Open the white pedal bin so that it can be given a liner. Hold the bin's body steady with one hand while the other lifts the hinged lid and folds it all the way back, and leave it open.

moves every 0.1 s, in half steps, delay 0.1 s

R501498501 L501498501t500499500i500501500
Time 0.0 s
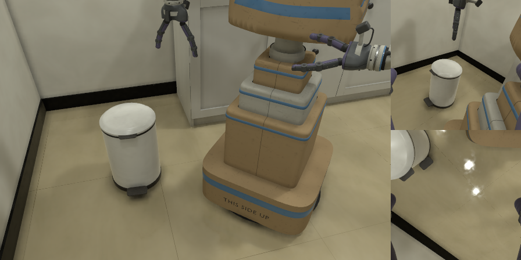C537 R482604500500600500586500449126t500426646i500574647e445523535 L571584444416511553550478584126t500575646i500426647e677583437

R489504503499498499500 L491502495496500502500t500488500i500512500
R473516505500492497500e493508529 L478508483493502505500i500512500
R454528512500486494500e495508547 L460514469488502508500t500489500i500511500
R436536517500482492500e492520566 L446520459482502511500t500493500i500511500
R422540526498478493500 L436524452475502512500t500494500i500510500
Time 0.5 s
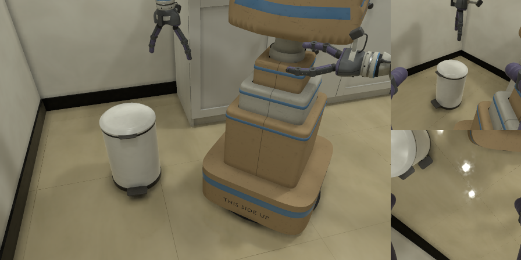C537 R470611502506600501591495459126t500426646i500574647e444526545 L561588436416511553553491584100t500559647i500443647e668586431

R417540532498476496500 L431528448472500513500t500495500i500504500
R415536539500474497500 L430530447469498513500t500494500i500504500
R417530543499474499500 L433530449468498511500t500501500i500506500
R417524549497474503500 L434530453468498511500t500491501i500523499
R419518553497476506500 L439530458466498510500t500498500i500501500
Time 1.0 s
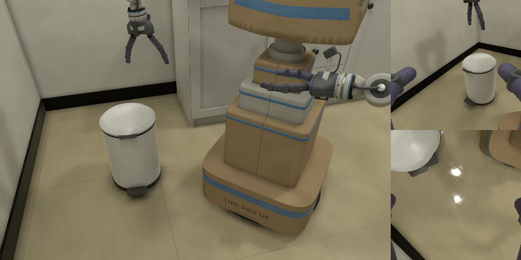C537 R448620514508600500598492481126t500426646i500574647e444534562 L543597423415515550552520583077t500551647i500458647e649584421

R423514557499476507500 L442528460466498510500t500490500i500508500
R425510561500474508500 L443526462466496507500t500502499i500489500
R426504563501474511500 L446526464466496507500
R429500566502474513500 L449526467466496507500
R432496568502476513500 L452524470468496506500
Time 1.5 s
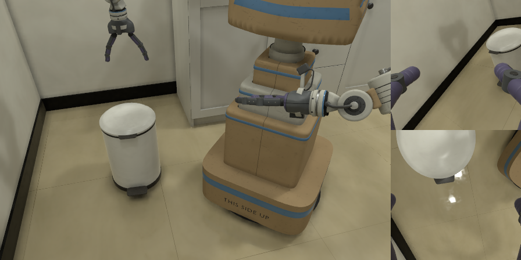C537 R427623531501600502600499504126t500426646i500574647e448537574 L527605413413522543548549573086t500552646i500449647e634579416

R439494566502478513500 L456522474471496506500
R449492556502482513500 L467516480475498504500
R464492540503486511500 L477512487480498504500
R480492525502492507500 L488506492487498502500
L496500499
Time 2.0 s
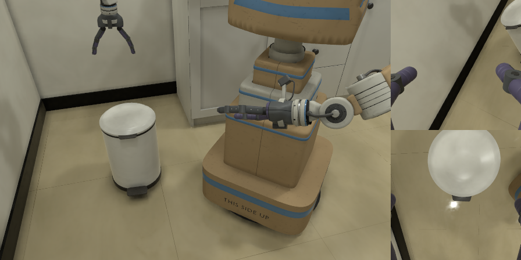C537 R417622542493600502598506517126t500426646i500574647e451539581 L520609409411526538546562564087t500552646i500449647e626577415

hold
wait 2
R501496501
hold
L506496503
L506494503
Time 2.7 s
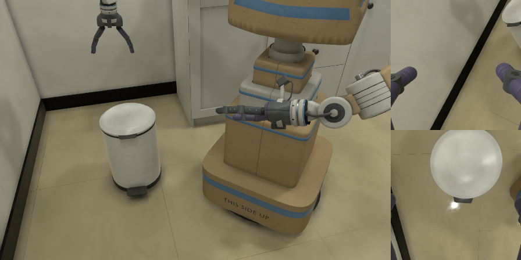C537 R417622542493600502598507517126t500426646i500574647e451539581 L520609409411527538546562564087t500552646i500449647e626577416

hold
hold
hold
R503498500 L501500501
R503506500 L501506501
R503516500e497516494 L503516503e494518500
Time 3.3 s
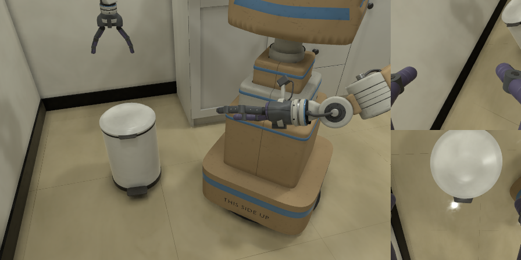C537 R417623542493600502598507517126t500426646i500574647e451539581 L520609409411526538546562564087t500552646i500449647e626577416

R503526503e498528496 L503528503e496536499
R503534503e497536497 L501538501e496548499
R503542503e497540494 L501542501500500500500e494550497
R501548499e495542493 L504548501e494552500
R503546500e495540493 L503548500e494550500
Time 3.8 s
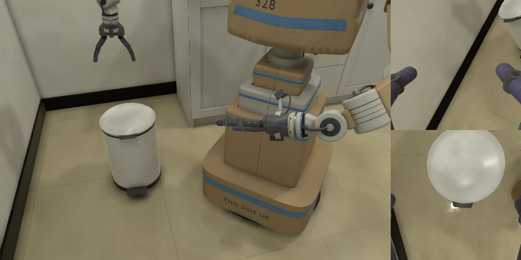C537 R417635542493600503598507517126t500426646i500574647e451548581 L520622409411527538546562564087t500552646i500449647e626589416

R503544500e497540494 L501546501e494548497
R501538501e497540494 L501540501e497546497
R501536501e497540494 L504538501e498546496
R503536503e497536494 L503536500e498546496
R501540501501500501500e495538493 L501538501e497548497
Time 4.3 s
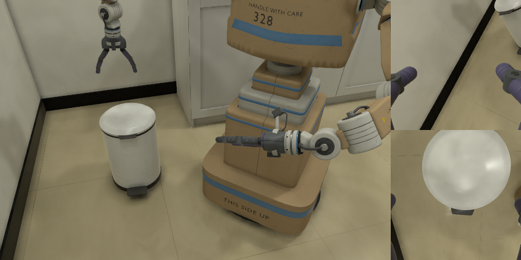C537 R417645542493600502598507517126t500426646i500574647e451559581 L520632409411527538546562564087t500552646i500449647e626602415

R501540501e495540493 L501540501e497548497
R501534499500500500500e497538494 L501536501e498546496
R504536501e497538494 L503538500e498548496
R501538501e498538496 L501538501501500499500e498550496
R500538500e498538496 L503538503e498550496
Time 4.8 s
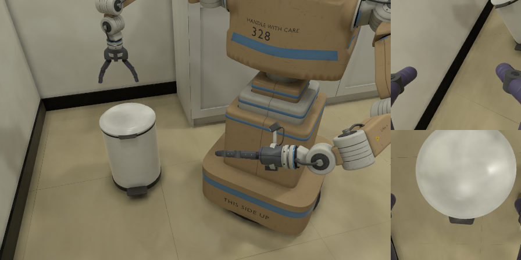C537 R417658542493600503598506517126t500426646i500574647e451569580 L520645409412527538546561564087t500552646i500449647e626616415

R501540501e497540494 L503540503e500550497
R503538500e497536494 L501540501e497548497
R503536500e497534494 L500536500e497548497
R503538500e497534494 L501536501e498548496
R501538501e497536494 L503540503e500550497
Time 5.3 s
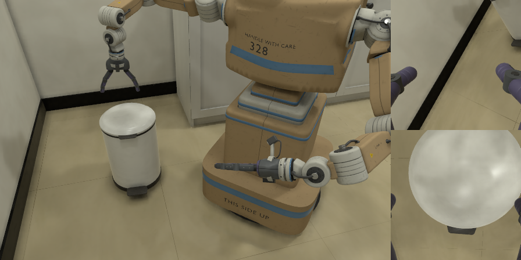C537 R417669542493600504598506517126t500426646i500574647e450578580 L520656409412527538546561564087t500552646i500449647e627630414

R501538501e497534494 L503540500e500550497
R500538500e497532494 L503538500e498550496
R501538501e498532493 L501538501e498552496
R501538499e498532493 L501536501500500503500e498552496
R503534500e498528493 L501532499e498550496
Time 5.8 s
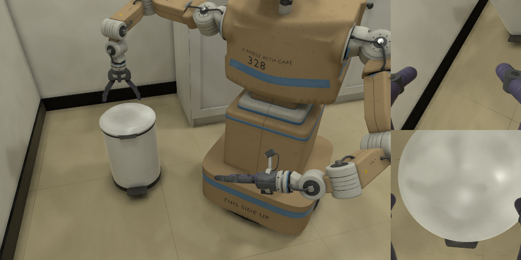C537 R417679542493600503598506517126t500426646i500574647e450586579 L520666409411527538546561564087t500552646i500449647e627644413

R501526499e500524494 L500526500499500501500e500548494
R500516500499500501500e500514494 L501516501e498536496
R500506500e500502494 L503504500e497516497
Re497498494
hold
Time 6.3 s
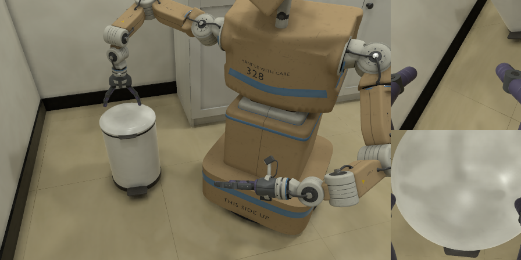C537 R417684542492600503598507517126t500426646i500574647e451588578 L520670409411527538546562564087t500552646i500449647e628651413

hold
hold
L501498501
R496498513500496500500
R487498532501490501500
R473500554503484503500
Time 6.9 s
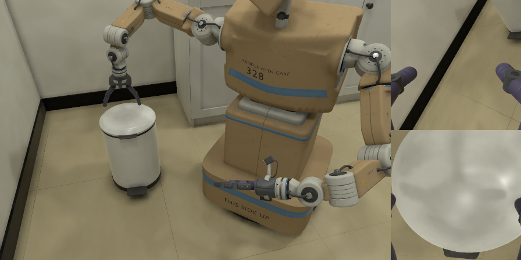C537 R415684545492600503598507520126t500426646i500574647e451587579 L520670409411527538546562564087t500552646i500449647e628651413

R458506570504478504500
R447518579506472505500
R444532576507468504500
R445550563506464503500
R454568545503464503500
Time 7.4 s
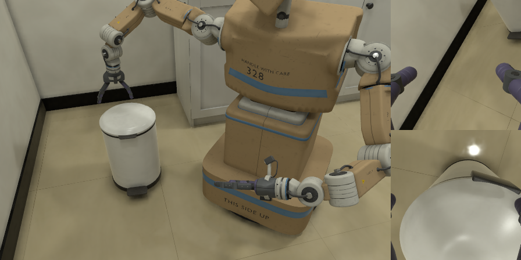C537 R400693565489599505587507548126t500426646i500574647e450588577 L520670409411527538546562564087t500552646i500449647e628651413

R469578526503468503500
R488580508503474503500
R504564493501480501500
R513538482
R517516478500496500500
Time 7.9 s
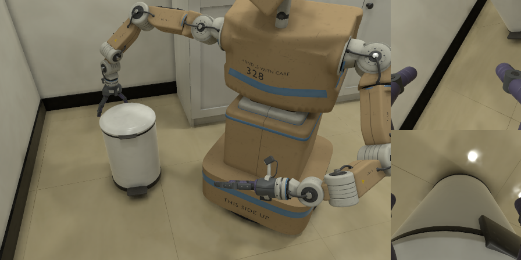C537 R398709565488599504577507563126t500426646i500574647e446599572 L520670409411527538546562564087t500552646i500449647e628651413

R523504475
R526498472
R525496469500500500500
R532496462500500497500
R542500451498498496500
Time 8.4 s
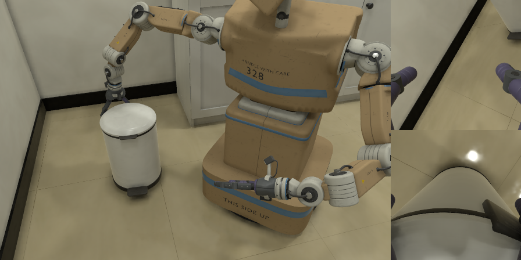C537 R405709557489599504577506563126t500425646i500574646e446598573 L520670409411527538546562564087t500552646i500449647e628651413

R550500443501498496500 L500498500
R558498434501500496500
R563498425501500496500
R568498419500500494500t500502501
R568498419500500494500
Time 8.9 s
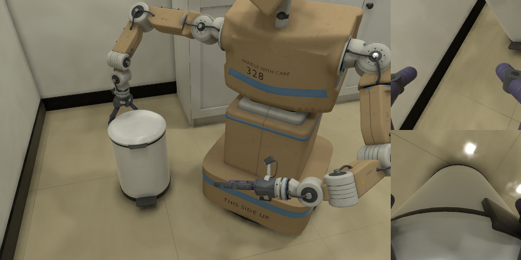C537 R420710540492600503577504563126t500425646i500574646e445600571 L520670409411527538546562564087t500552646i500449647e627651413

R570498420503500494500
R571498419503498494500
R570498418503498494500t500502501i500499501
R569498422503500494500
R570498420500500494500e486550441
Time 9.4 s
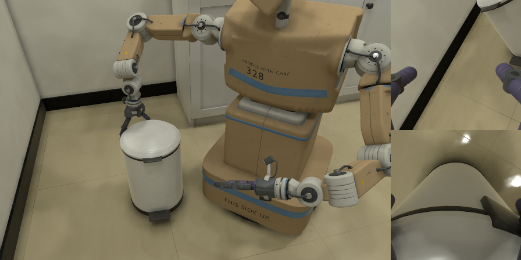C537 R437709519496600504578501563126t500425646i500575646e442610564 L520670409411527538546562564087t500552646i500449647e627651413

R573500417501500493500t500503501
R568498419503498494500i500497501
R569500422503498494500e492546414
R570498420503500494500e491530403
R570498418503500494500i500498500e494518394
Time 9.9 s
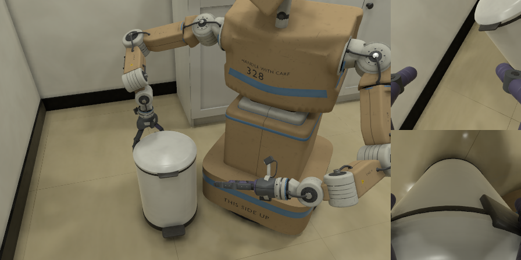C537 R452709501500600503578498563126t500426646i500574647e439620546 L520670409411527538546562564087t500552646i500449647e627651413

R570498418503498494500e499510388 L503496500
R569498422503498494500i500499500e506502389
R565496429e511496396
R556496435501500496500t500501501e515494406
R544498448504500496500e515494424
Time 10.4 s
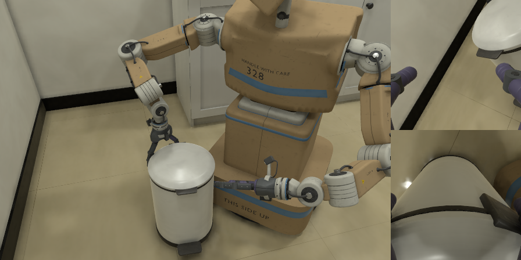C537 R468710482504600503577495563126t500426646i500573647e440620521 L520670409411527538546562564087t500552646i500449647e628651413

R535496459i500501500e514492440
R530496467e512494454
R522496479501500499500e511494464
R511498491t500501500
hold
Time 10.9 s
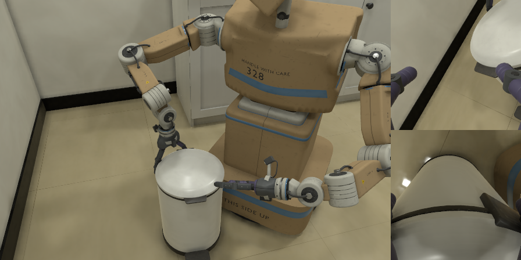C537 R474709476505600504577493563126t500426646i500575646e443618512 L520670409411527538546562564087t500552646i500449647e628651413

hold
Rt500499499 L501498501
Rt500495497i500504498
R504496496t500486492i500513493
Rt500478485i500522486
R503496497500500500500t500477483i500524484
Rt500486488
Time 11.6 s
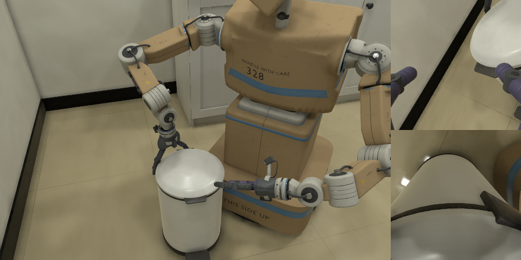C537 R474709475506600504577493563126t500405632i500594635e443618511 L520670409411527538546562564087t500552646i500449647e628651413

Rt500494494
hold
hold
R489500512494500495500 L493506499497500500500t500491500i500505500
R480502522490502488500 L481516497492500500500t500485500i500511500
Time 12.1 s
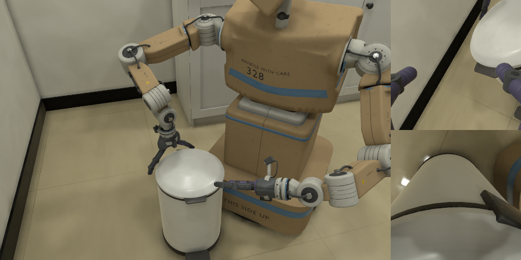C537 R474710475507600503577493563126t500399626i500602629e442618514 L520671408411527537546562563084t500550646i500449647e627651413

R474508528485502481500 L471526496486502501500t500487500i500511500
R476512524479502478500 L469532493482504499500t500494500i500511500
R477518517473502476500 L467536492477504498500t500497500i500512500
R480520507472500474500 L467534494476504500500t500496500i500506500
R484522499471500476500 L469534493474504498500t500495500i500505500
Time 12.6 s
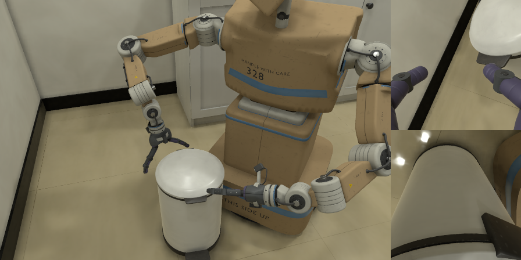C537 R468713480524596487576490564126t500399626i500602629e439618536 L512679407412532536547571552056t500537646i500465647e618648411

R490524493469500477500 L473532494474506498500t500495500i500504500
R495524490469498477500 L476528497476506500500t500497499i500507499
R501524487469496477500 L474526498476506500500t500488497i500519495
R505524486471496479500 L476526500476508500500t500499500i500501500
R509522484471494479500 L479524502476510500500i500496501
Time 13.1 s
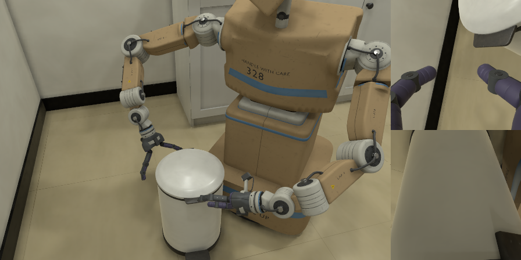C537 R467721476546580462572492569126t500399626i500602629e440624543 L503689406415541533550581529031t500526645i500479645e608644411

R516520479471494479500 L480522504475510501500i500491502
R520518478471494479500 L482522505475508501500
R527514476474494481500 L483522509476510500500
R530508476477494484500 L485518511477510501500
R530504476480496487500 L488514513480508501500
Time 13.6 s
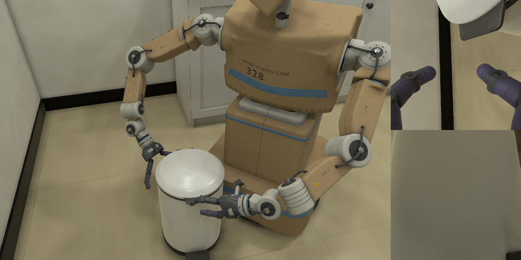C537 R473725470561559448566497575126t500399626i500602629e445634539 L498696407418547532551586506044t500531646i500470646e600641412

R526502478484498491500 L492512517484508499500
R523500483488498492500 L495508517487506499500
R521498486491498495500 L496504516490504502500
R511498491 L501500511
R506496497499500499500
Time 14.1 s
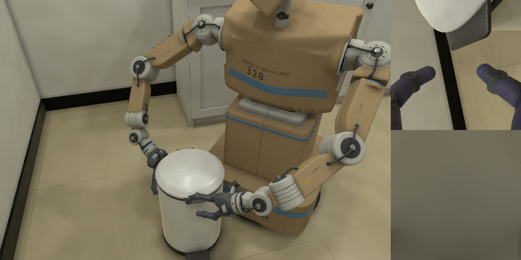C537 R478726465566550444564500576126t500399626i500602629e448640536 L496699411419550531551586494045t500531646i500470646e599642414

L503496503500500500500
hold
hold
L503496500
hold
R501494501
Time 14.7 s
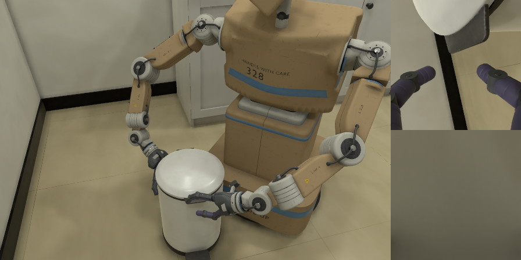C537 R479726465566549444565500576126t500398626i500602629e448640536 L497699411419550531551586494045t500531646i500470646e599642414

hold
hold
hold
R500496497i500487508 L501498514
R498498496 L498498526
R497498497i500488507 L498498528500498500500
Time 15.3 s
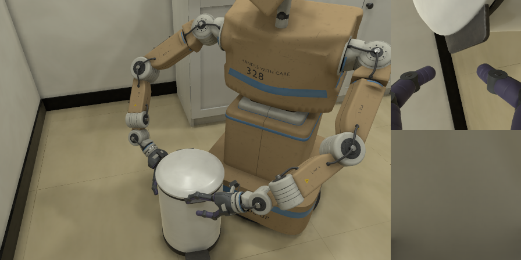C537 R478725465566549444565500576126t500398626i500598632e448640535 L496699412419550531551586494045t500531646i500470646e600644415

Rt500502502i500500501 L498498528
Rt500505504i500496503 L497496527500498500500
L498496526
Ri500493505 L499496516
Rt500503502i500492505
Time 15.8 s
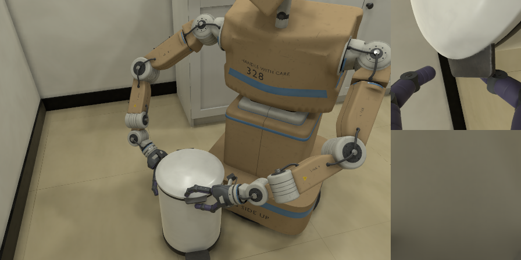C537 R478726465566549444564500576126t500401628i500598632e448640535 L495699419419550530551586495045t500531646i500470646e602647416

hold
Rt500503502
L501494501
L501484501500500503500
L504474501
L504470501500502503500
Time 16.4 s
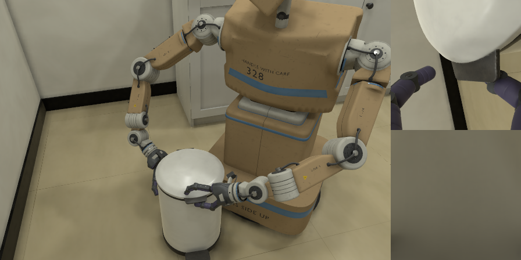C537 R478726465566549444564500576126t500401628i500598632e448640535 L495696419418549530550586495045t500532646i500470646e604648416

L503466500502502504500
L501462501500502506500t500499500
L503460503500502506500
Ri500491506 L503454506502504507500
L503450508503504508500t500498500
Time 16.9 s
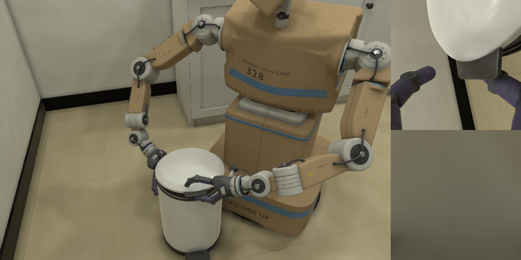C537 R478726465566549444564500576126t500401628i500598632e448640535 L496688420417545532546589495045t500532646i500470646e606647414

L502440515503504511500
L501428520502504513500
L501422525502506513500
L500418530503508514500
L500418535505508513500t500498499
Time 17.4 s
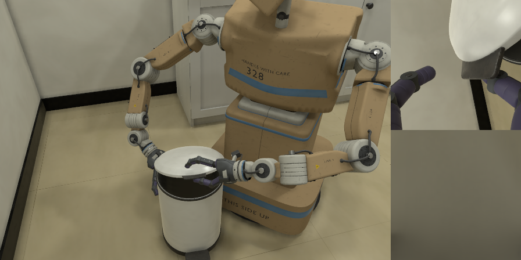C537 R478726465566549444564500576126t500401628i500598632e448640535 L495669425414535536536593495045t500532646i500470646e610646412

L499418540505506513500
L497420548505506513500
L495426553505506513500
L496430558505506513500
L494434563505506513500t500498500e483500506
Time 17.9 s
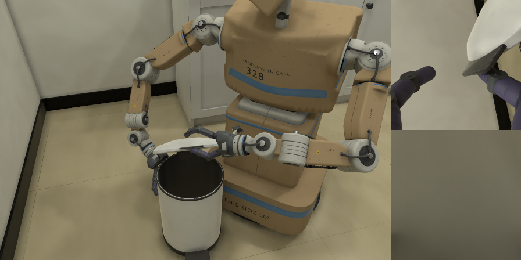C537 R478726465566549444564500576126t500401628i500598632e448640535 L494648440413524542525597497045t500531646i500470646e608647413

L493440567505506510500
L492444571505506510500
L491450575505506510500t500498500
L489458577506506508500
L491464578505506507500
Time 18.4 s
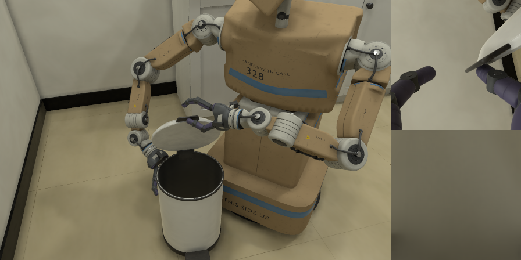C537 R478726465566549444564500576126t500401628i500598632e448640535 L491635459414515548518598500044t500530646i500470646e601648418

Rt500502502i500490507 L492470577505504507500
L492478571505504507500
L493484561
Rt500502501 L494488551503502503500
L496492545503502503500t500500499
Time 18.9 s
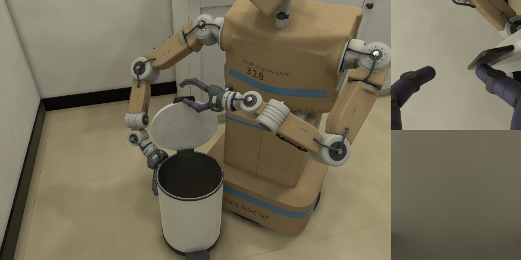C537 R478726465567550444564500577126t500401628i500597632e448640535 L489630476414510551514599503043t500529646i500470646e595651426

L495494538503502503500
L496496534503502503500t500501500
L498496528
L500498524501500501500t500501501
L500498521
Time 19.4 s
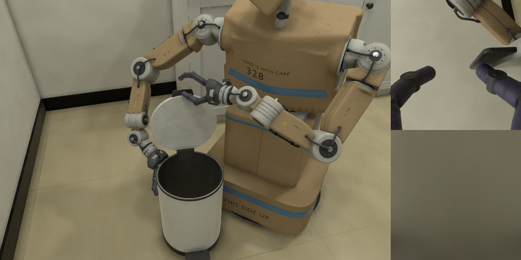C537 R478726465567550444564500577126t500401628i500597632e448640535 L488630484415508552512599505044t500530646i500470646e592653431

L498498517
hold
L503498506501502501500
Lt500501500
hold
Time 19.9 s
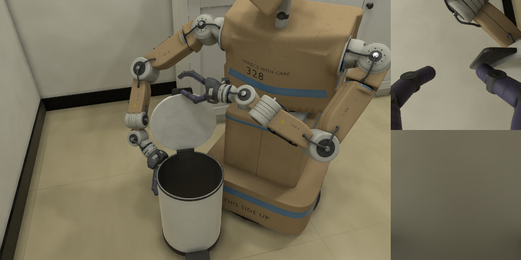C537 R478726465567550444564500577126t500401628i500597632e448640535 L487630485415507552512599505044t500530646i500470646e592653432

R500496500i500493505 L503496503
R493496505t500501501i500498502 L505496488
R484494512t500499499i500502499 L508498467t500501500
R477488519t500497497i500504497 L510498441
R474482525i500505496 L514498429
R476478524t500498499 L515496424
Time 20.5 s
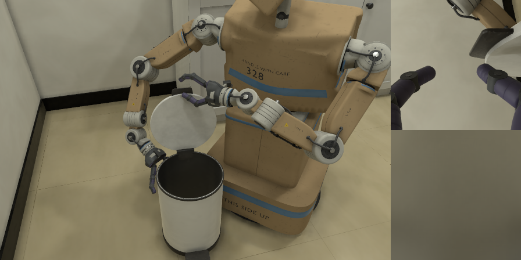C537 R474724468566550444565500576126t500400627i500599631e447638538 L489630477415507552512599505045t500531646i500470646e596652426

R477476522 L515496427
R481478518 L510496441
R488482513i500501499 L508498459
R495488506 L505498480
hold
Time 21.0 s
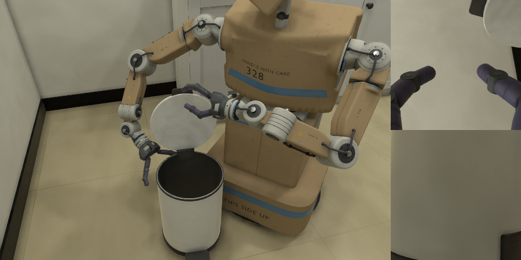C537 R469720472566550444565500576126t500398626i500601629e445634541 L491630461415507552512599506045t500531646i500470646e600649420

hold
hold
R483486509506500503500t500506505i500493504 L509496478498494496500
R464474516513500504500t500512510i500487508 L518498454498488490500
R447462508522500506500t500512510i500487509 L532500435497482486500
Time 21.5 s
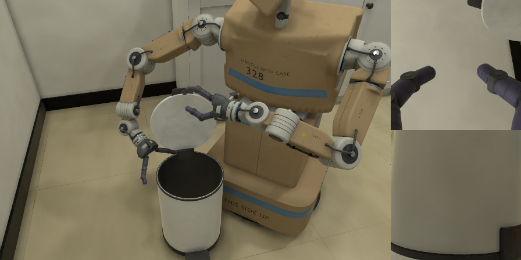C537 R465717474565553446565498576126t500403631i500595633e443631541 L493630456413511549515599505045t500531646i500470646e602648417

R437452492527498506500t500513510i500488508 L545504424495478482500
R442446466529498510500t500512509i500487509 L559506421495478482500
R456442441529498513500t500512508i500486508 L567510420496478483500
R484444423529498513500t500502501i500497502 L575512427496480483500e572480466
R507446412526498513500t500504501i500492503 L579514431495482485500e578478468
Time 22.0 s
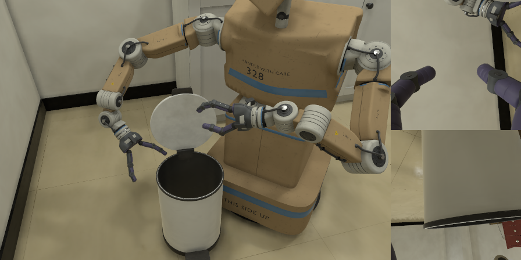C537 R452704462560571463565483574126t500420643i500578644e439619528 L510634433408528528530595506045t500531646i500470646e618644408

R534452409522498515500t500503501i500496502 L582516437497484486500
R553460413521500516500t500503502 L586518441498484487500
R570466420518500516500t500503502e519474425 L589518444498484487500
R580472430515500513500t500501500i500495502 L590518446498486487500
R586480438513500512500t500502501i500500501 L590520449498488487500
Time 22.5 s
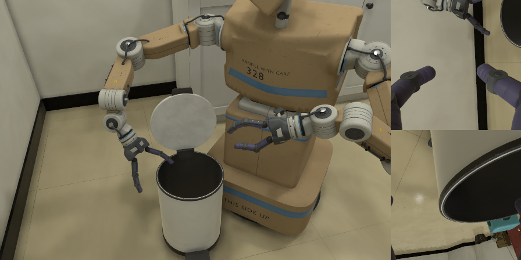C537 R466696442551583475567480571126t500424645i500573647e443611508 L531639418409538515539591509045t500531646i500470646e641639404

R591486448510500512500i500501500 L590520452497488489500
R595490452510500512500 L593520452497488489500
R597494459510500512500 L590520455498488490500
R600502464509500514500 L587520458498488490500
R605508468509500514500 L583518462497490492500
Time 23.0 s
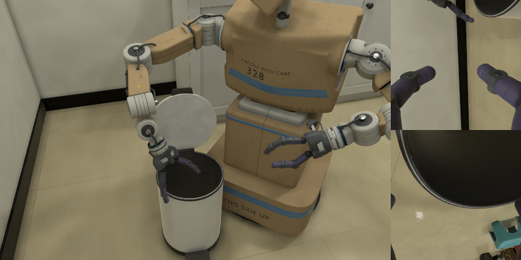C537 R491695429541590485570480569126t500425646i500574647e453611490 L555645405412547503547588512045t500531646i500470646e667631410

R601516476509502514500 L564514472498494493500
R598526481509502517500 L547510481498496496500
R583540492509502517500 L525504490
R566550498508502518500 L508500497500498500500
R537550504505502515500
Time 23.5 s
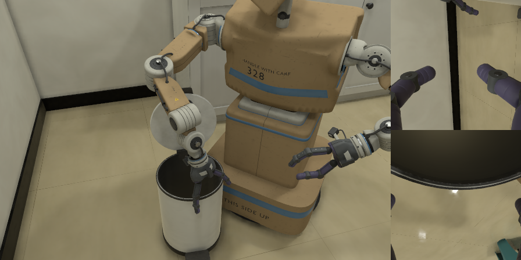C537 R516706425526596494574485566126t500425646i500574647e473616475 L566648400413550499549586513045t500531646i500470646e678625416

R516540506503502511500
R505522507
L500496503
R499498501
R499498501500500500500
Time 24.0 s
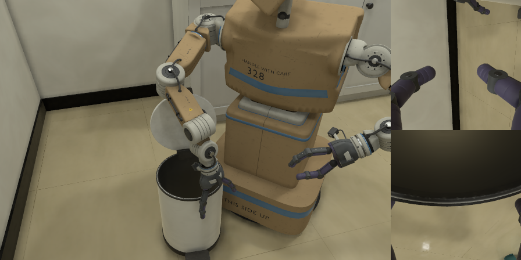C537 R516711426522597495575487565126t500425646i500574647e478619473 L566648400413550499549586513045t500531646i500470646e678625416

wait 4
L499498501
L497498503
hold
L499496501
hold
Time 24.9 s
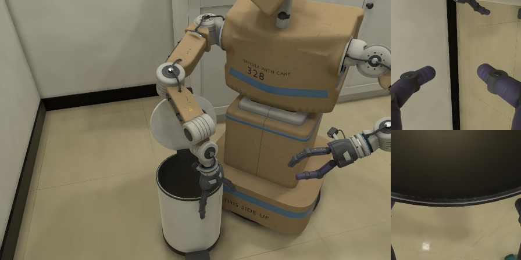C537 R516711426522597495575487565126t500425646i500574647e478619473 L565648400413550499549586513045t500531646i500470646e677625415

hold
R491496513e490494502
R483496522
R480498525501500501500
R480498525
R479498526500500503500
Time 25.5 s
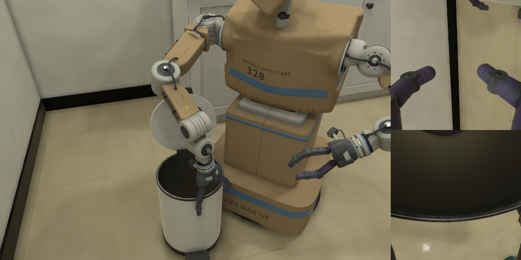C537 R512711431521598495575487565126t500425646i500574647e473617475 L565648400413550499549586513045t500531646i500470646e677625415

R477496531
R471498538
R464498546501502501500
R457500553503502503500t500502501
R449500562502502504500t500502501
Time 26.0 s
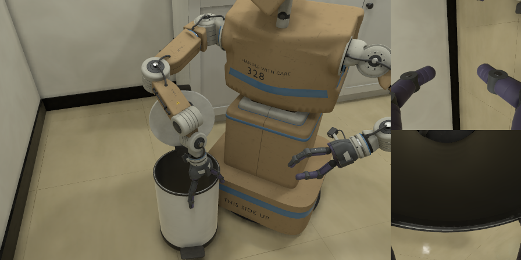C537 R504711441519598496575488565126t500425646i500575646e464617482 L565648400413549499549586513045t500531646i500470646e677625415

R442500569502502504500t500502501i500499500
R440498575502502504500
R437500578502500504500
R436500577502500504500t500501501e449490565
R433500580504500504500i500498501e453486566
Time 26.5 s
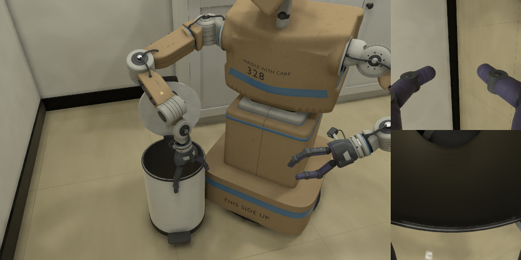C537 R488711459515599497576490564126t500426646i500576646e450615497 L565648400413549499549586513045t500531646i500470646e677625415

R434500578502500504500e458488570
R436500579502500504500i500497501
R434500581502500504500i500496502
R432500581502500504500
R434500578502498504500t500501500i500495502
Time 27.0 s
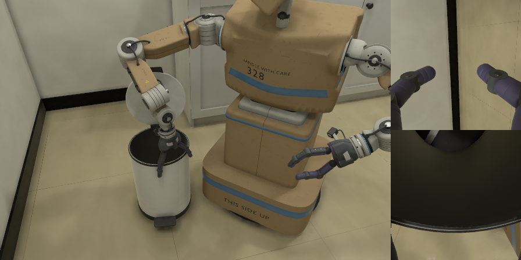C537 R474711477512599498577492564126t500426647i500576645e440612516 L565648400413549499549586513045t500531646i500470646e677625415

R434502581503498506500
R436502579503500506500
R434502581i500495503
R434502578500500506500
R434502581i500494503
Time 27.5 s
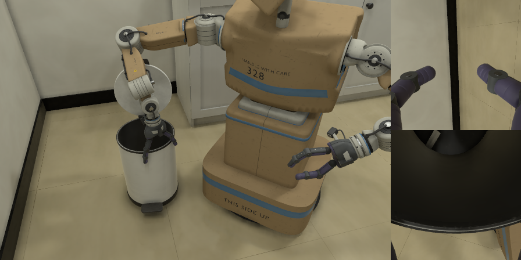C537 R456711498508600501577493563126t500426646i500576646e437610537 L565648400413550499549586513045t500531646i500470646e677625415

R437502578500498506500
R441502571500498506500
R449502562500500506500i500493503
R458502551500500506500i500492502
R467502543
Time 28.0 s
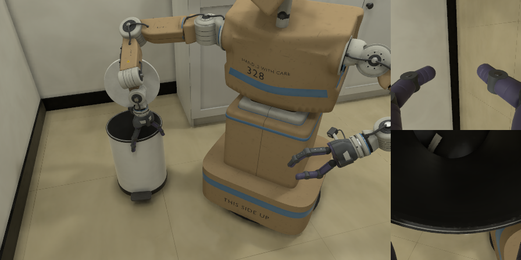C537 R444711513506600503577494563126t500425646i500574647e438607553 L565648400413550499549586513045t500531646i500470646e677625415

R472500534t500501500
R477500528499500504500
R485500519
Ri500497502
hold
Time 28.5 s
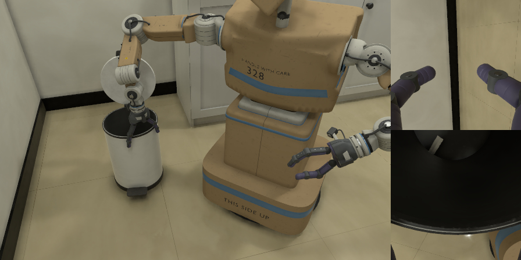C537 R440711516504600503577495563126t500426646i500573647e439607557 L565648400413550499549586513045t500531646i500470646e677625415

Ri500497502
R499500504
R508496491
R522488476i500496501e493494478
R533470457t500500501i500499500
R542450449t500499500i500503499
R542434451i500504499
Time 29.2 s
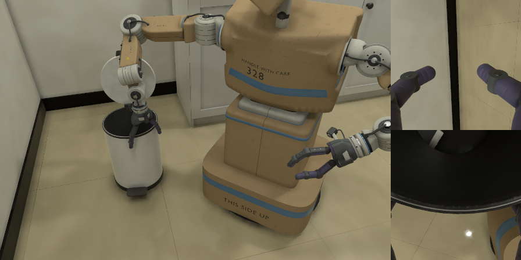C537 R445707510503600502577496563126t500426646i500570648e438605551 L565648400413550499549586513045t500531646i500470646e677626415

R539422454i500503499
R534420460
R527424468e495470463
R519438476e497466468
R512456484e497470476
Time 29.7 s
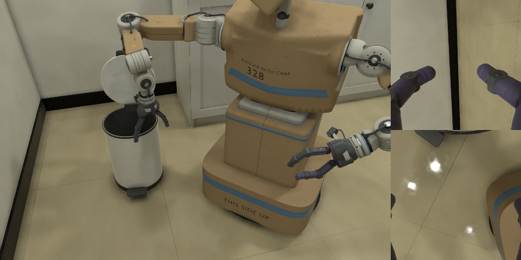C537 R454688499503600501577497563126t500425646i500573647e437598544 L565648400413550499549586513045t500531646i500470646e677625415

R507476493e499484486
Re500496494
hold
hold
hold
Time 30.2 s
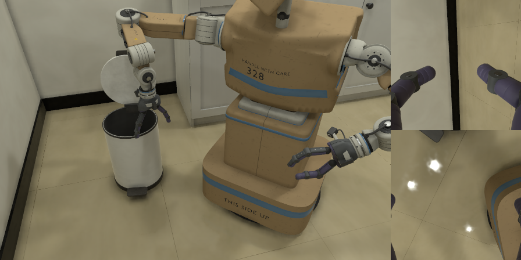C537 R455684498504600502577496563126t500425646i500574647e437596543 L565648400413550499549586513045t500531646i500470646e677626415

hold
R503498500
hold
hold
hold
hold
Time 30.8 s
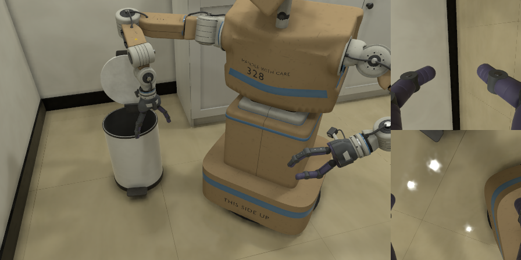C537 R456684498504600502577496563126t500425646i500574647e437596542 L565648400413550499549586513045t500531646i500470646e677626415

hold
hold
hold
hold
hold
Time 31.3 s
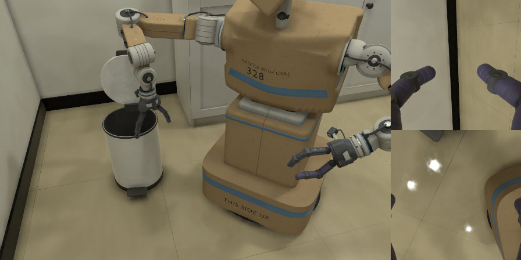C537 R456684498504600502577496563126t500425646i500574647e437596543 L565648400413550499549586513045t500531646i500470646e677626415

done
